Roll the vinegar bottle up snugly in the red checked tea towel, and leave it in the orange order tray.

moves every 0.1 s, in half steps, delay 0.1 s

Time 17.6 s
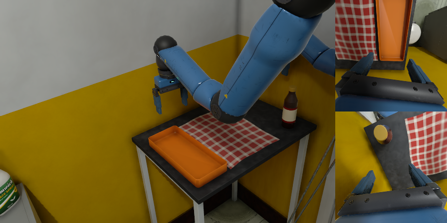C531 R597636525500600500410500457094e634603458 L491636482500600500410500457094e531600416

hold
B502503504
B508510512
B516519523
B522526531
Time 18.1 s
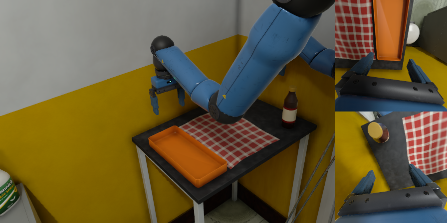C531 R591636525499600500411499455094e630603459 L486635479499600500411499455094e528600416

B524530535
L490506501 B523530535
B520525530
B513516520
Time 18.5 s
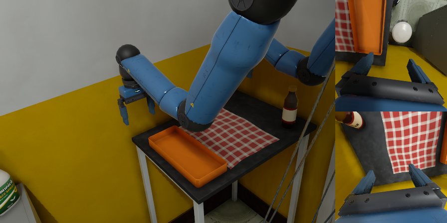C531 R558637526501600500416500446094e607603464 L458637469501600500416500446094e510600410

B505506508
hold
R513498500
hold
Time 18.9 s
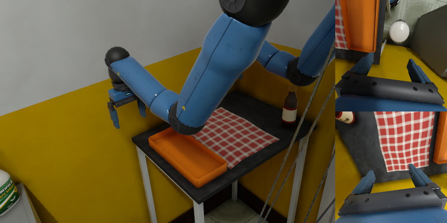C531 R553636525500600500417500444094e598603465 L454636466500600500417500444094e503600408

hold
hold
hold
hold
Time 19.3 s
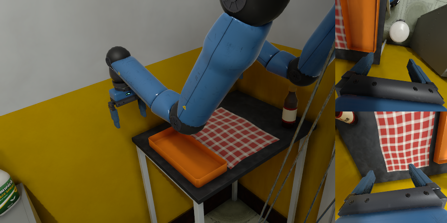C531 R552637525500600500417500444094e599603465 L453637466500600500417500444094e504600408

hold
hold
L500500500
R498510499e500510500 L498512499e500510500
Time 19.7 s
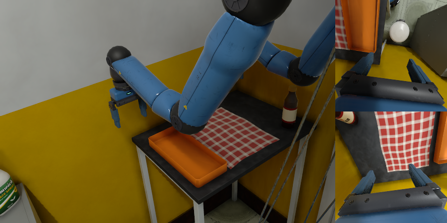C531 R553636525500600500417500444094e599603465 L454636466500600500417500444094e504600408

R498526499e500528500 L498528499e500528500
R500538500e500540500 L500538500e500540500
R500538500e498540501 L500538500e500540500
R500530500e498532501 L502528501e500532500
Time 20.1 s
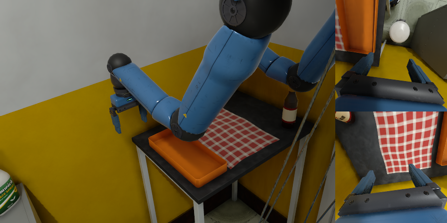C531 R552643525500600500417500444094e599608465 L454643466500600500417500444094e504605408

R502514499e500516500 L502514499e500516500
L500502500
R500500500
hold
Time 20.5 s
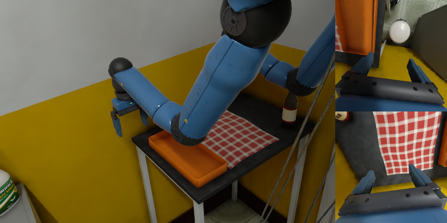C531 R553646525500600500417500444094e599612465 L454646467500600500417500444094e504609408

hold
R500506492506504500500 L508506498500508500460
R501512483513510502500 L515512493500518500460
R503516476520516502500 L520518492500528500460
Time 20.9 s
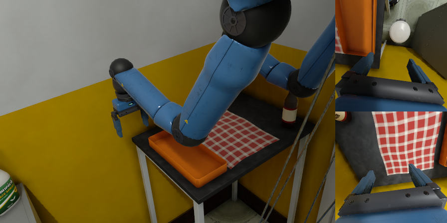C531 R552647524500600503416502446094e599613464 L455647466500600500415500448093e504609408

R503520470526520503500 L526520490500534500460
R502524466528520502500 L528522489500538500473
R505524467528520502500 L528524489500538500500
R505522469528522502500 L528524489500538500500
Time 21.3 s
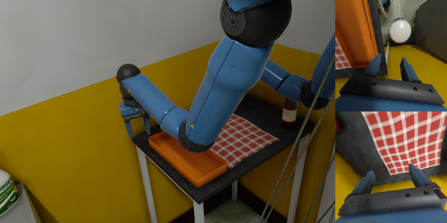C531 R553652518500597522409509460094e605618452 L460651464500600500404500472054e508612404

R507522469528522502500 L531524491500538500500
R513520467528520504500 L534522489500538500500
R519518467528520504500 L538520486500538500500
R526516469528522502500 L541518483500536500500
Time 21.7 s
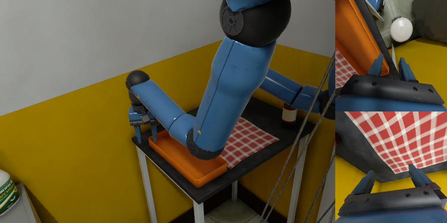C531 R555656511504590543403514478094e614621440 L467657462500600500400500501044e513615400

R531514472528522502500 L547518483500536500500
R540512473528520504500 L553516482500538500500
R549510475528520504500 L559514480500538500500
R557506476528520502500 L566510478500538500500
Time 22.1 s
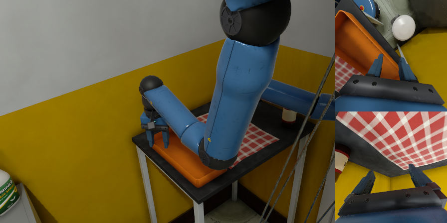C531 R563659504510579560401514497094e625621432 L478660458500600500405500530044e520618393

R564502476528520502500 L571508474499538498500
R572502476528522502500 L577508472499538498500
R576502476528522502500 L579508471500538500500
R579500478528522502500 L581506471500536500500
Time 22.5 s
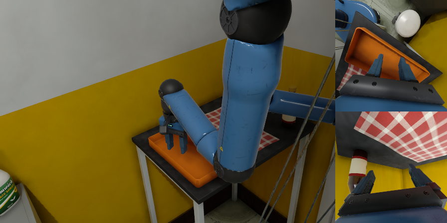C531 R578660499520565573402511517094e639620427 L495662452500600500417500556044e528621384

R579498478528522502500 L581506471499536498500
R576498476528520502500 L579506471499536498500
R571500478526518503500 L576506475499534498500
R557500482520516502500 L561504479499528498500
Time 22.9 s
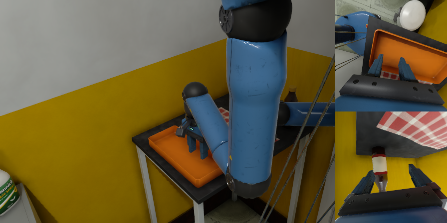C531 R595659494531549582406504533094e651616426 L512664446500600500436500577044e534621372

R538500488513512500500 L540502486500520500500
R519500494506506500500 L521502494502510499500
hold
L500500500499500498500
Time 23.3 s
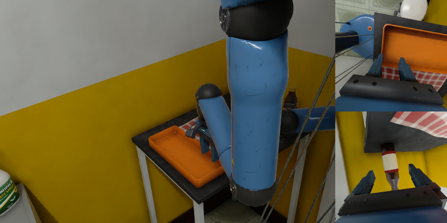C531 R602660492536542583408500540094e656614426 L520664443500600500446499584044e535621366

hold
L500500500
hold
R505504509
R513510523
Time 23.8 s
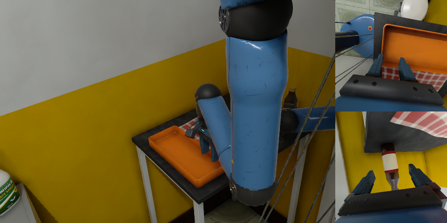C531 R602660492536542583408500540094e656614426 L520664443500600500446500584044e535621366

R520518538
R524524551
R524524551502500499486
R519520542
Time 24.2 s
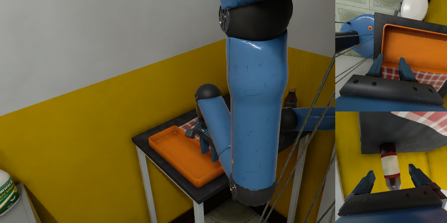C531 R606663500536543583408500540094e654614419 L520664443500600500446500584044e535621366

R514514531500500500460
R511512522500500500460
R506508513500500500460
R502502506500500500460
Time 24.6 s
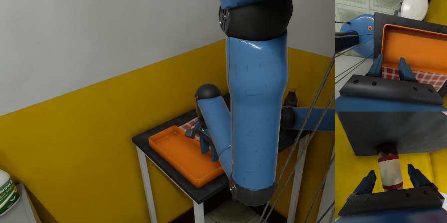C531 R610667507537542583409500541081e649615415 L520664443500600500446500584044e535621366

R501500502500498500460
R500500500500498500460
R500500500500500500490
R500500500500500500490
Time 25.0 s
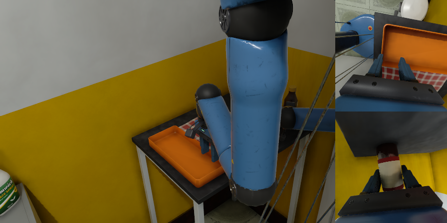C531 R610667508536542583408500540057e649615414 L520664443500600500446500584044e535621366

R500500500500500500490
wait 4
R498498501
hold
hold
R498488499496494495500
R496476499491488490500
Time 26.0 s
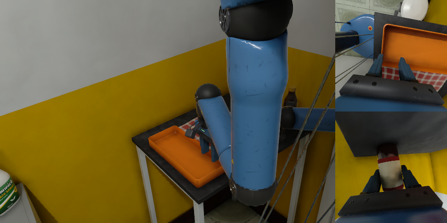C531 R610667508536542583408500540056e649615414 L520664443500600500446500584044e535621366

R498466501487482485500
R498458499486476481500
R491460499483474480500
R487468498483476480500
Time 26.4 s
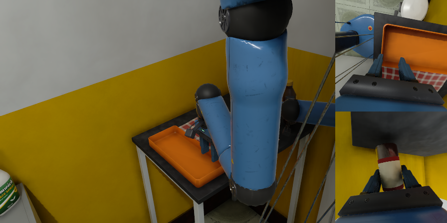C531 R609661508530546583405513527056e651613410 L520664443500600500446500584044e535621366

R483478499483476480500
R477488499483474478500
R470494499483474478500
R468500497483474480500
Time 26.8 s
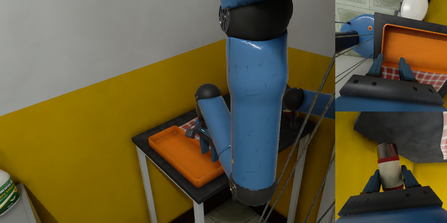C531 R605656508522554581405531505056e652613408 L520664443500600500446500584044e535621366

R467506495483474480500
R465508496483474480500
R463508497483474480500
R465508496481474481500
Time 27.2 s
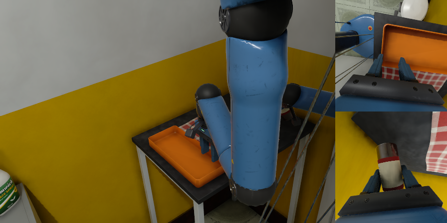C531 R598658507515561578413545481056e650614411 L520664443500600500446500584044e535621366

R465508496481474481500
R465508496483476480500
R465508496483476480500
R465508496481474481500
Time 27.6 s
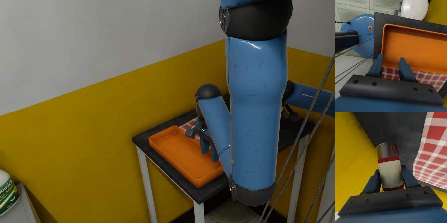C531 R590660507511570571426553459056e646616415 L520664443500600500446500584044e535621366

R465508494481474481500
R467508494483474480500
R467508495483474480500
R467508495483476480500
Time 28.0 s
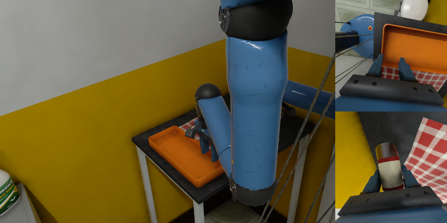C531 R582662506509577563446557438056e641618420 L520664443500600500446500584044e535621366

R467506495483476480500
R467506495481474481500
R467506495481474481500
R467506494483474480500
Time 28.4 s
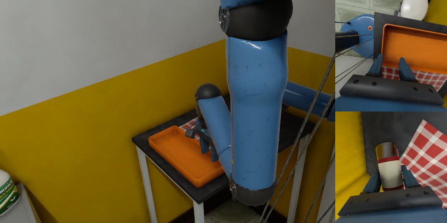C531 R575664505510584553468554422056e633620426 L520664443500600500446500584044e535621366

R467506494483474480500
R467506495481476481500
R467506495481476481500
R469506495483474480500
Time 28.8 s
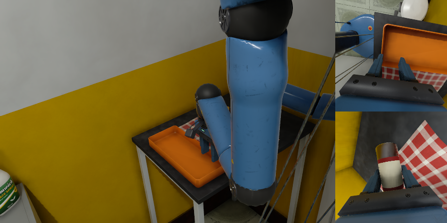C531 R568666504514589544493545411056e625621432 L520664443500600500446500584044e535621366

R469506495483474480500
R467506495481476481500
R467504495481476481500
R469504495483474480500
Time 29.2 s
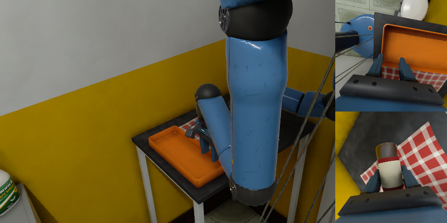C531 R561669503521591535517532407056e615621439 L520664443500600500446500584044e535621366

R469504495483474480500
R470504497481474481500
R470504497482476482500
R472504496485478484500
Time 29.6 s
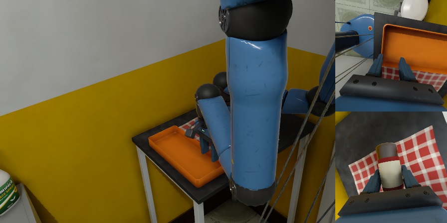C531 R554670502529592527539515409056e605619444 L520664443500600500446500584044e535621366

R478502496488482487500
R484500496491486490500
R493498498496492495500
R498498501499498498500
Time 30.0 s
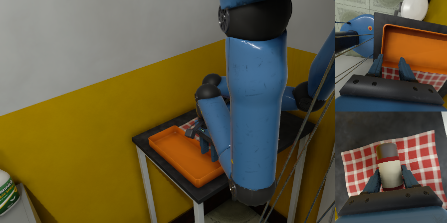C531 R549671501535591523553501415056e598617448 L520664443500600500446500584044e535621366

R500498500
hold
R499498498
R501510496
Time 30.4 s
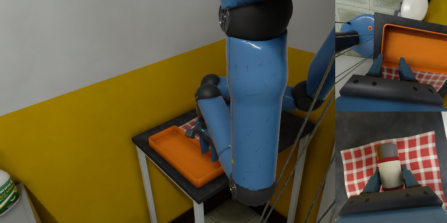C531 R549671501536590523554500416056e597616448 L520664443500600500446500584044e535621366

R502524493
R502528493
R501526496501500502516
R501520498
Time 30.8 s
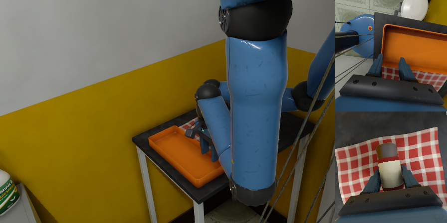C531 R549677500536590523553500415056e597617448 L520664443500600500446500584044e535621366

R502514499
R500506500
hold
hold
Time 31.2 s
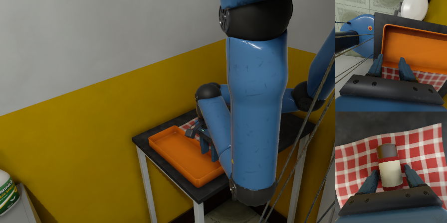C531 R549680500535591523553500416072e597617448 L520664443500600500446500584044e535621366

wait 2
R494480494 L507502504
R486458488498500501472 L517504507
R480438483 L524506511
R487430477497500503500 L529508514502500501500
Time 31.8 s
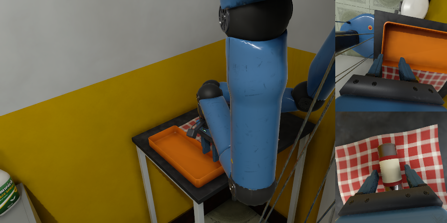C531 R548675499535591523554500416072e597616448 L522665444500600500446500584044e534621367

R525456471493500511500 L536510516
R568492469491500517500 L543512518
R589510469487500521500 L546512519
R591512470488500522500 L546514519502500501500
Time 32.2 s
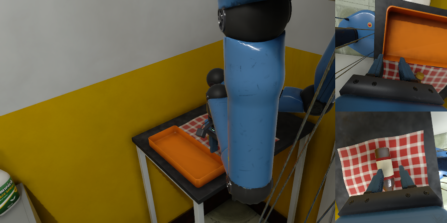C531 R552666493528594519554501416044e606619443 L529667448499600501446499584044e533621368

R589512470488500522500 L544520520
R586512467487500521500 L537526518
R584512468487500521500 L524534511
R581516471489500520500 L512538505
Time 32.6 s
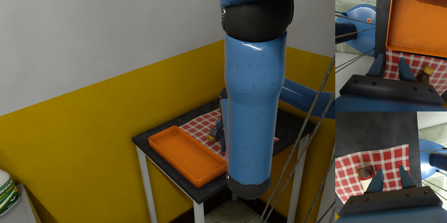C531 R572669486511599509554502416044e627621430 L539672452498600502446498584044e533621372

R564536478492500515500 L504536501
R541554485494500508500 L500530500
R520552492497500503500 L498522501
R506540498 L498516501
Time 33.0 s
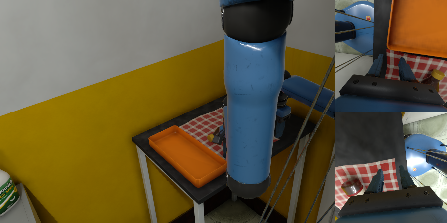C531 R586676481499600502553503415044e636619417 L541680452499600502446498584044e533621372

R500522500
hold
hold
hold
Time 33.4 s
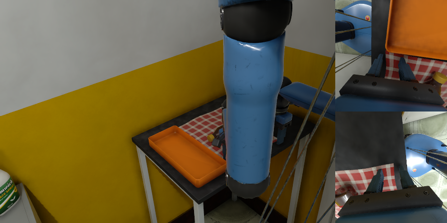C531 R587682481499600502553502415044e636619416 L540682453499600502446498584044e533621372

R500500500
R500502500 L500502500
R498504501 L500504500
R500506500 L500504500
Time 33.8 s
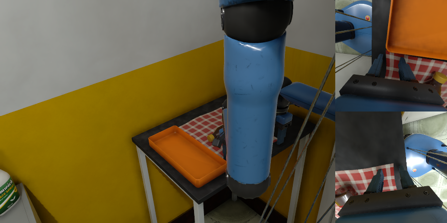C531 R587682481499600502553503415044e636619416 L540682452499600502446498584044e533621372

R500506500 L500502500
R500508500 L500502500
R500508500 L500504500
R499508502500500500491 L499502502500500500491
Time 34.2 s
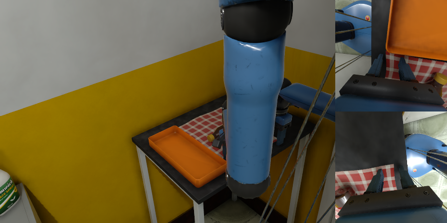C531 R587683481499600502553503415044e636619416 L540683452499600502446498584044e533621372

R497508505 L496500507
R494508508500500500482 L495502510500500500482
R493506512 L495502510
R496506507498500501490 L494502508500500500490
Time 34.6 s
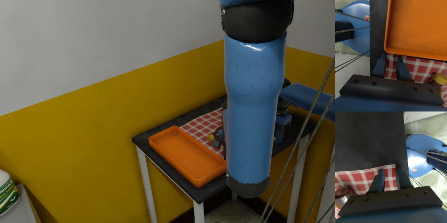C531 R586683482499600503553503415029e635619417 L540683453499600502446497584027e533621373

R494508508 L494502508
R496508507500500500491 L494504508500500500492
R494508508 L495504510
R496508507498500499495 L494504508498500501495
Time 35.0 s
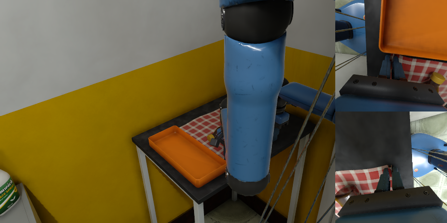C531 R585683484498600503553504416010e634619419 L539683455499600503446497584010e533621374

R495508510498500501495 L492504509498500501495
R496508507 L492510509
hold
R499508504
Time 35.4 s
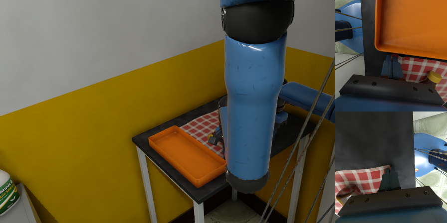C531 R584683485498600503553503415003e633620420 L538682457499600502447497584006e533621376

L498510501500500500490
hold
hold
hold
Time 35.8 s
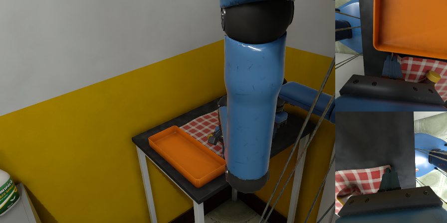C531 R584683485498600503553503415003e633620420 L538682457499600503447497584003e533621376

R493486511498498499500 L495490506496498499500
R486464521497498497500 L490468514
R479442534497500497500 L484446528496500499500
R473432542495500497500 L476436537496500499500
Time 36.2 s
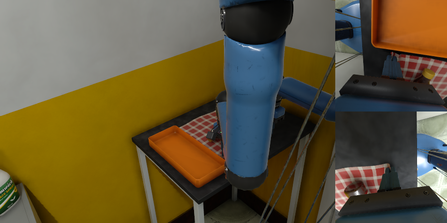C531 R582678489500600501554501416003e631620423 L536677459499600501446499584003e534621378

R466434552 L469436547498500499500
R460444560 L463446557
R455462570 L460464567
R452480575 L455480572
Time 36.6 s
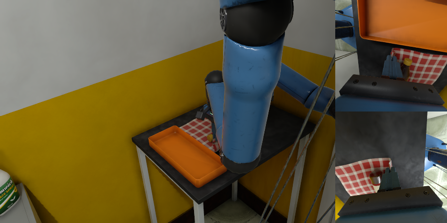C531 R574664501500600499554499416003e621621436 L529665471500600499446501584003e533620391

R453498573 L455494570
R459510563 L459506563
R467520550 L467516550
R476526537 L474524537
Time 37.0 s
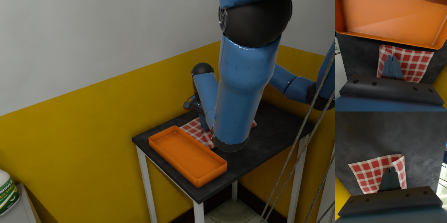C531 R564665516501600499554499416003e610619451 L519665486500600499446501584003e529615406

R484530524 L483528526
R490530514502500501517 L489526518502500499517
R494528508 L493524511
R496522507 L495522506
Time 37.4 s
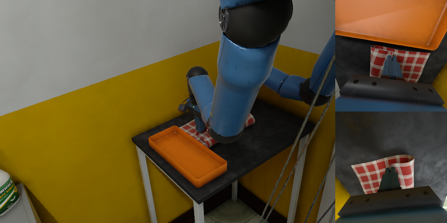C531 R561671521500600499554499416003e607617456 L516670491501600499446501584004e527612412

R499512504 L497514503501500502500
R500504500
hold
L502500499
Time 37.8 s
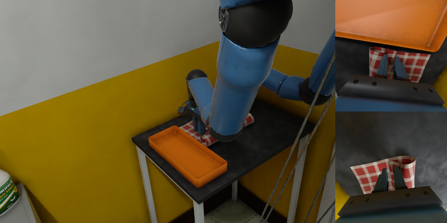C531 R561674522500600500554500416020e607617457 L515673492500600499446500584020e527612413

hold
hold
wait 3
L498498501
hold
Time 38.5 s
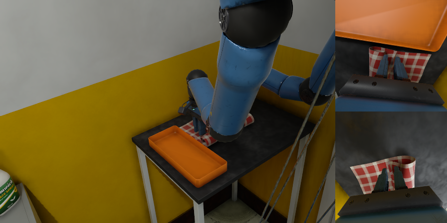C531 R561674522500600500554500416020e607617456 L515673492500600499446500584020e527612413

hold
hold
R500490500 L499476498
R500478500 L498454494
R500466500 L484452474
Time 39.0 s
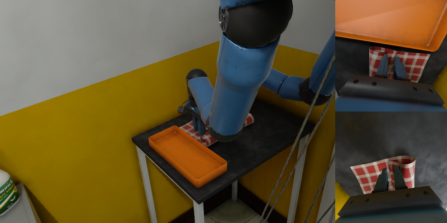C531 R561673522500600500554500416020e607617456 L515671492500600500446500584020e527612413

R499460498500500500524 L468460449
R495458485 L456478432
R493464469 L446494420
R490480455 L443500415
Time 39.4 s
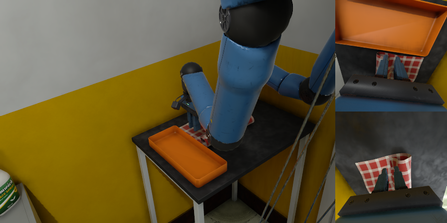C531 R560665520500600500554500416022e606617456 L509662482500600500446500584020e526615405

R488494447 L444500415
R487500443 L444502415
R489500443 L444502415
R489500443 L445502416
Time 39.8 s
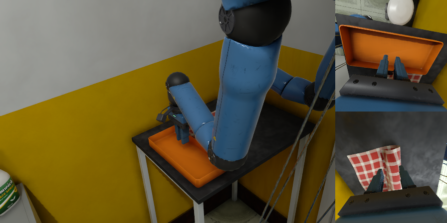C531 R558662509500600500554500416044e609619450 L496662464500600500446500584020e526619391

R487500443 L445500416
R487500445 L444500415
R488502447 L444502415
R490508455 L446502418
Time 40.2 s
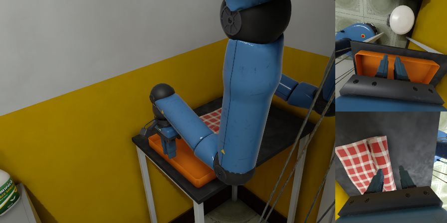C531 R555662497500600500554500416044e612620444 L484662445500600500446500584020e528621381

R492512467 L450500425500500500500
R495514478 L461500441
R498514488 L473500460
R499510496 L485502479
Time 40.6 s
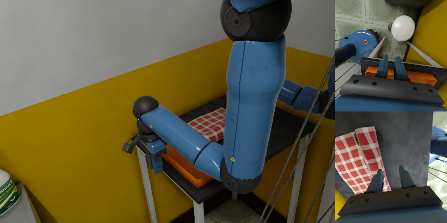C531 R553665489500600500554500416044e614621440 L473663429501600501446500584020e531621376

hold
hold
hold
R496512507 L500498500
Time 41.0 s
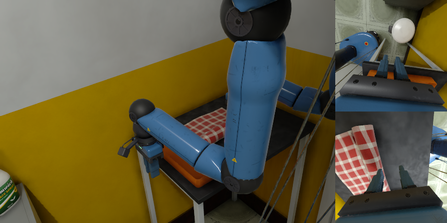C531 R553666489500600500554500416044e615621440 L472663426500600500446500584020e531621376

R491522513
R493520511
R495512510
R489504518 L500500500
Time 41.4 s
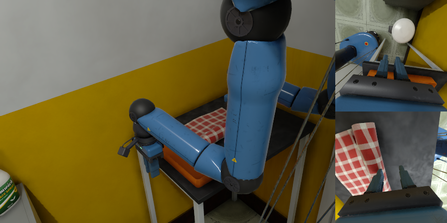C531 R552669490500600500554500416044e613621441 L472663426500600500446500584020e531621376

R482496529
R478496536
R476498539
R476498539
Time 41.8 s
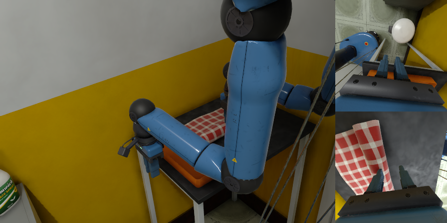C531 R548670496500600500554500416044e609619445 L472663426500600500446500584020e531621376

R476500537
R478502536
R478506536
R477510534
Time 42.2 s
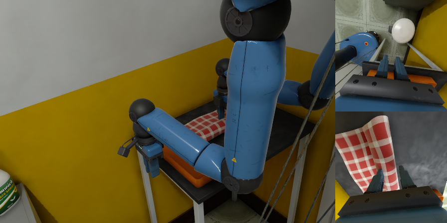C531 R543670505500600499554499416044e602617452 L471663426500600500446500584020e531621376

R477510534
R478506536
R476504539
R476502543
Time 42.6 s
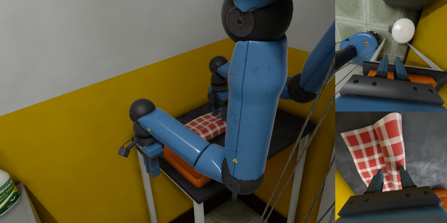C531 R538670512501600499554499416044e596613459 L472663426500600500446500584020e531621376

R475502541
R476502539
R476500539
R476498539
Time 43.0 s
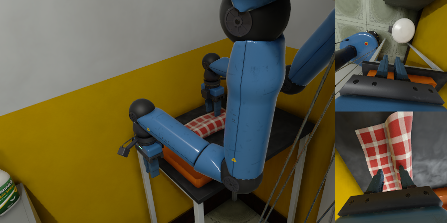C531 R532670521501600499554499416044e589609466 L471663426500600500446500584020e531621376

R474500539
R474504539
R474508539
R476514539
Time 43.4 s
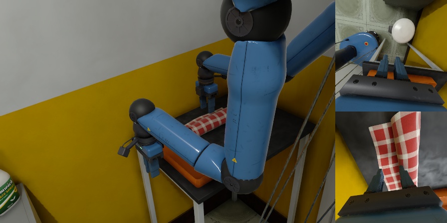C531 R527670530500600499554499416044e583601474 L472663426500600500446500584020e531621376

R477512534
R484486524
R493462511502500501534
R509456487505500503500
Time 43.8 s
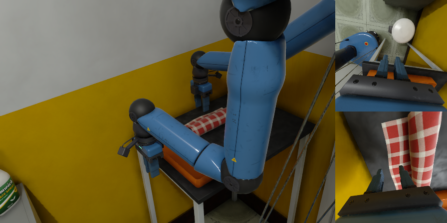C531 R522671537500600499554499416044e576592482 L471663426500600500446500584020e531621376

R524460463505500503500
R537474443506500505500
R547490427508500506500
R553500419510502505500
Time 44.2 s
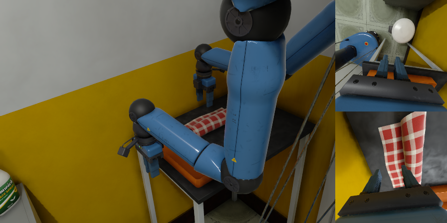C531 R526663531497600503554504416064e584603472 L471663426500600500446500584020e531621376

R553502419510500505500
R547512423510500505500
R543526430511500507500
R532534448511500507500
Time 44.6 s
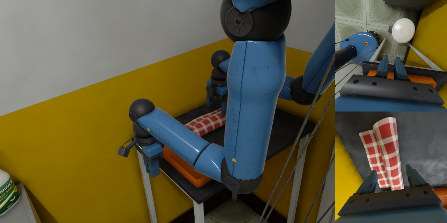C531 R537663513493599512553514416078e600616454 L472663426500600500446500584020e531621376

R520534471508500506500
R509524487
R503510495
hold
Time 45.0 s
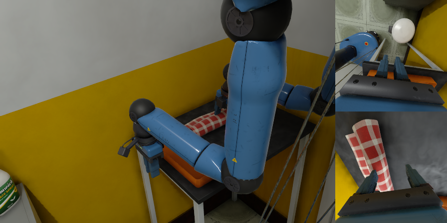C531 R542670506489598518553521418078e610620444 L472663426500600500446500584020e531621376

hold
R500498500494500495466
R502496499489500493500
R501496498484500488500
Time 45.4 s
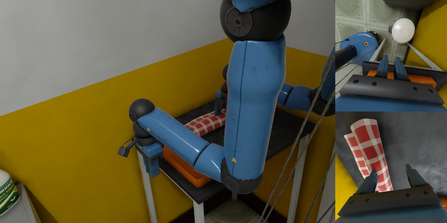C531 R542670506490598516553519417078e609620445 L472663426500600500446500584020e531621376

R499496498481500487500
R499496498482500489500
R502496499487500491500
R501502502
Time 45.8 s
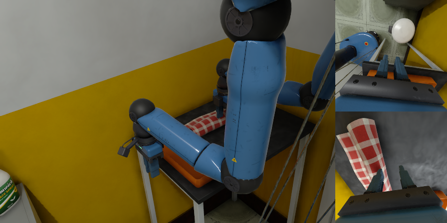C531 R542669505498600503554504416044e603618451 L471663426500600500446500584020e531621376

R497506505498500499500
R488502516
R480496529
R478496536
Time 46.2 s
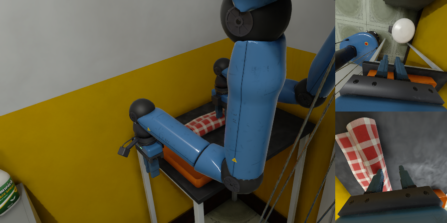C531 R541670507500600500554500416044e600616454 L472663426500600500446500584020e531621376

R476498539
R476500539
R478500536
R478504536
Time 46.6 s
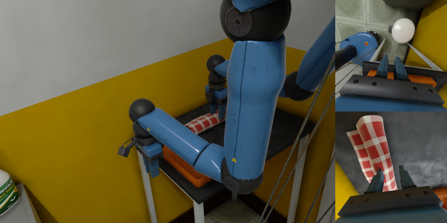C531 R536669515500600500554500416044e594612461 L471663426500600500446500584020e531621376

R476506537
R476510537
R478508536
R485490526
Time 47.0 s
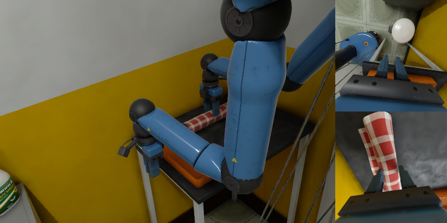C531 R531671523500600500554500416044e588607468 L472663426500600500446500584020e531621376

R493468511502500501534
R509458487506500505500
R524460461508500506500
R539476442512500507500
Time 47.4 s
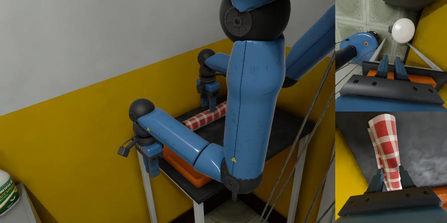C531 R529666526499600502554502416044e587606469 L471663426500600500446500584020e531621376

R544494432515500508500
R541516435513500509500
R535532445513500509500
R524536463511500507500
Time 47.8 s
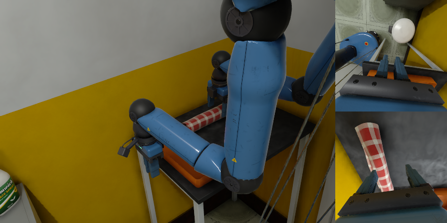C531 R538664513493599512553514417078e601617453 L472663426500600500446500584020e531621376

R514530479507500504500
R505516490
R501506496501500502500
hold
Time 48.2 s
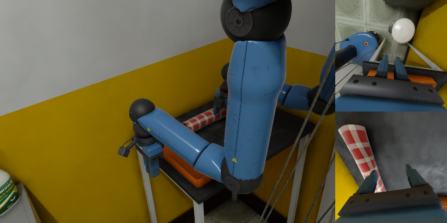C531 R541670507489598518553521418078e609619445 L472663426500600500446500584020e531621376

hold
R499510504
R496522507
R495524510
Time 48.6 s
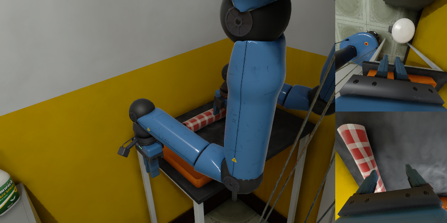C531 R541671507489598518553521418078e609619446 L472663426500600500446500584020e531621376

R495520510
R493512511
R491502513
R486492521
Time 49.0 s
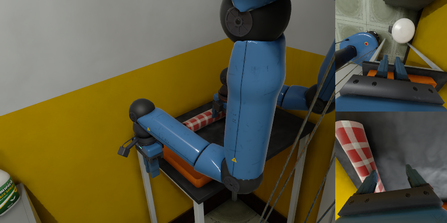C531 R540676510489598518553521418078e607619447 L471663426500600500446500584020e531621376

R480484531499500498500
R478484536
R476488539
R476492539
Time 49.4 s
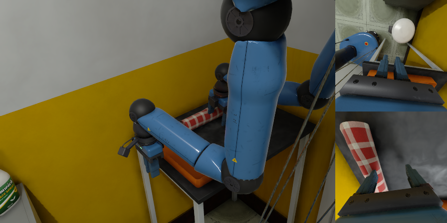C531 R536673516489598518553520418078e602617452 L472663426500600500446500584020e531621376

R476496537
R478496536
R476498539
R476502539
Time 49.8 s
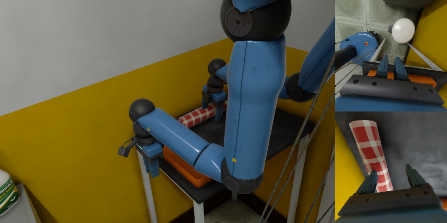C531 R530671524489598518553521418078e595613459 L472663426500600500446500584020e531621376

R476506539
R476510537
R478514536
R480518536
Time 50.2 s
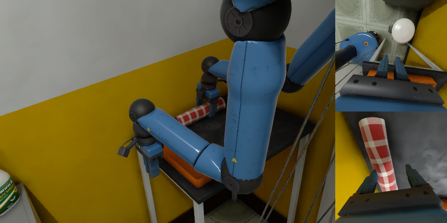C531 R525672533489598518553521418078e588608467 L471663426500600500446500584020e531621376

R480522531
R484522524
R490520516500500500460
R492512515501500502460
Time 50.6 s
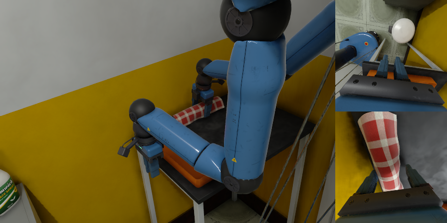C531 R520677539490598517553520417078e582601474 L471663426500600500446500584020e531621376

R491506513501500502460
R494500508
R499500502500500500460
R500500500500500500490
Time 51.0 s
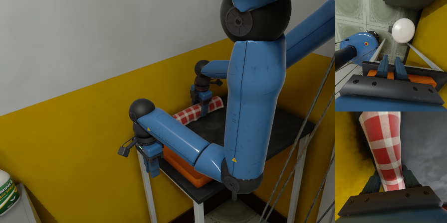C531 R519679542489598517553520417056e579597478 L472663426500600500446500584020e531621376

R500500500502500499490
R500500500502500499490
hold
hold
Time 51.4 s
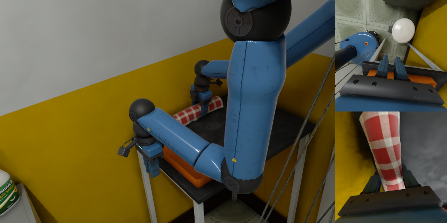C531 R519679542489598518553521418056e579597478 L472663426500600500446500584020e531621376

hold
R503478495498504501500
R508452485496508501500
R511428474496514501500
R512418463494522502500
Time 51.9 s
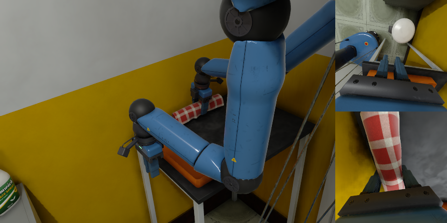C531 R520674541489598517550520416056e581600475 L471663426500600500446500584020e531621376

R506436452490528503500
R498466444488532502500
R488488441488534502500
R484496442490536503500
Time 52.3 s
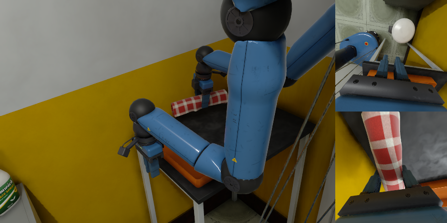C531 R521662531491599512532514406056e585605469 L472663426500600500446500584020e531621376

R487500443490536501500
R489498443488534502500
R488498441489534504500
R488498441489534504500
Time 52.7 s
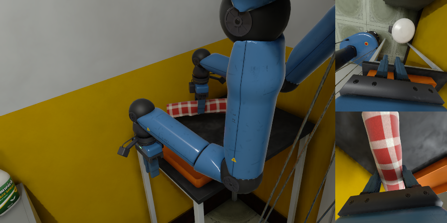C531 R518662518492600506505506400056e585607464 L471663426500600500446500584020e531621376

R486498441489534504500
R486498441489534504500
R487498443488534502500
R487498443488534502500
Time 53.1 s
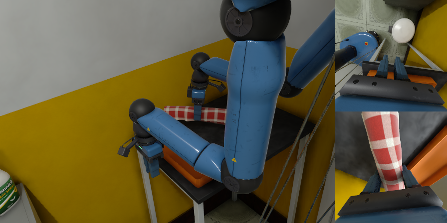C531 R515662505491600500479498402056e586610459 L471663426500600500446500584020e531621376

R486498441490534503500
R489498443490534503500
R487496443489534504500
R486498441488534502500
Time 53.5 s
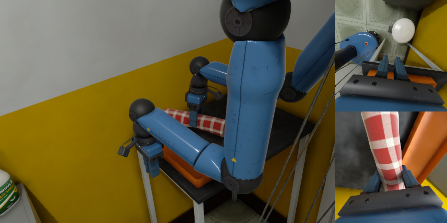C531 R512662492488599494454490412056e587611455 L471663426500600500446500584020e531621376

R487498443488534502500
R487498443488534502500
R485498446489534504500
R486498448490532503500
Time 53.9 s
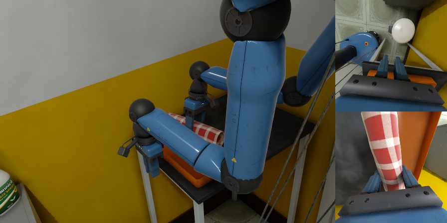C531 R509662480485598489433481428056e589613451 L471663426500600500446500584020e531621376

R491496459492524502500
R496496472494516502500
R497498484496508501500
R499498496
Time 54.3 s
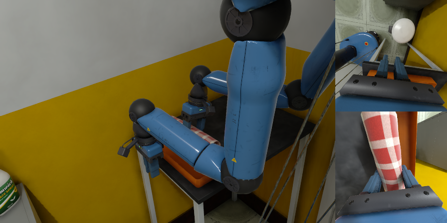C531 R507662471481597486421476444056e591615447 L471663426500600500446500584020e531621376

hold
hold
hold
R494512495
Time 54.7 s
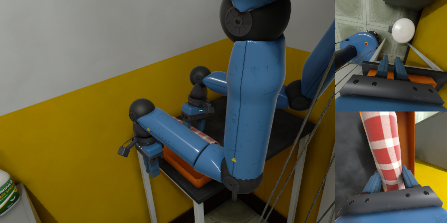C531 R506663470481597486420476445056e591615447 L471663426500600500446500584020e531621376

R487528491
R484534488502502501500
R481532487
R481528485
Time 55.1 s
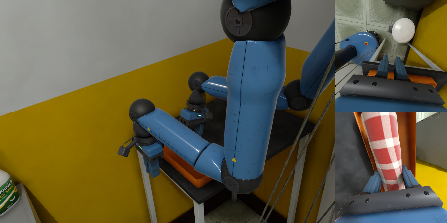C531 R504668469480597486420476445056e590614447 L471663426500600500446500584020e531621376

R479524486
R481522485
R483522486500500500514
R487518491
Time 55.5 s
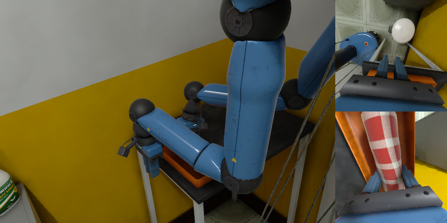C531 R499675465480597487420476445056e586613446 L471663426500600500446500584020e531621376

R492512494
R497506497
hold
R502500499
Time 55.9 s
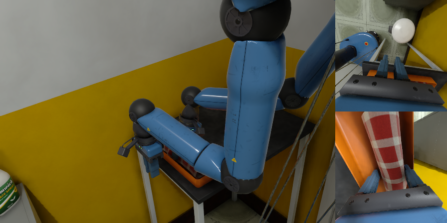C531 R497678464480597487420476445070e584612447 L471663426500600500446500584020e531621376

hold
hold
hold
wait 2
R505476503
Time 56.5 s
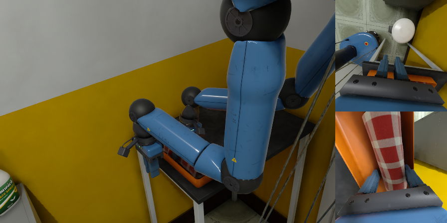C531 R497678464480597487420476445070e584612446 L471663426500600500446500584020e531621376

R511450507
R522428512501500498500
R539422517503500495500
R566444526507500489500
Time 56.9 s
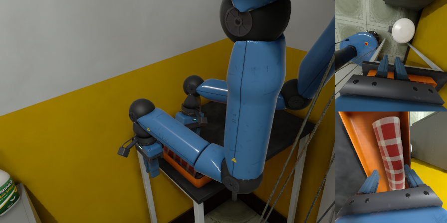C531 R501666466481597488420477445070e587613446 L471663426500600500446500584020e531621376

R592474533511500482500
R600488534513500479500
R598492533513500479500
R579494526509500483500
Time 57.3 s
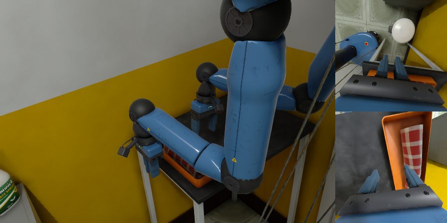C531 R520660473492600496418491443070e596616445 L472663426500600500446500584020e531621376

R556496518507500488500
R528500508504500493500
hold
R500500500
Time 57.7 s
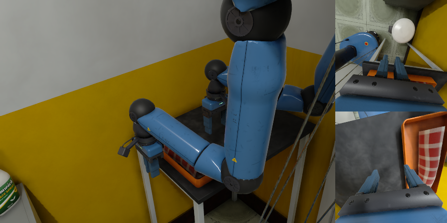C531 R530659476500600500418500443070e601618444 L472663426500600500446500584020e531621376

hold
hold
hold
hold
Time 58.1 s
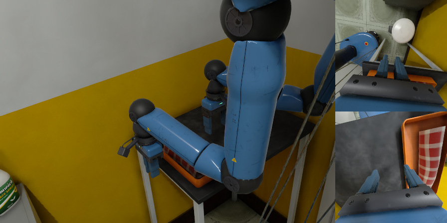C531 R530659476500600500418500443070e601618444 L471663426500600500446500584020e531621376

hold
hold
hold
hold
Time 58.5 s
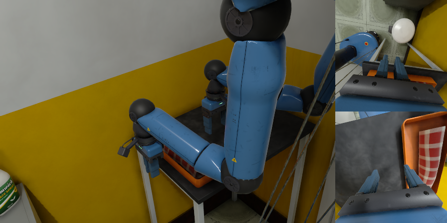C531 R530659476500600500418500443070e601618444 L471663426500600500446500584020e531621376

done
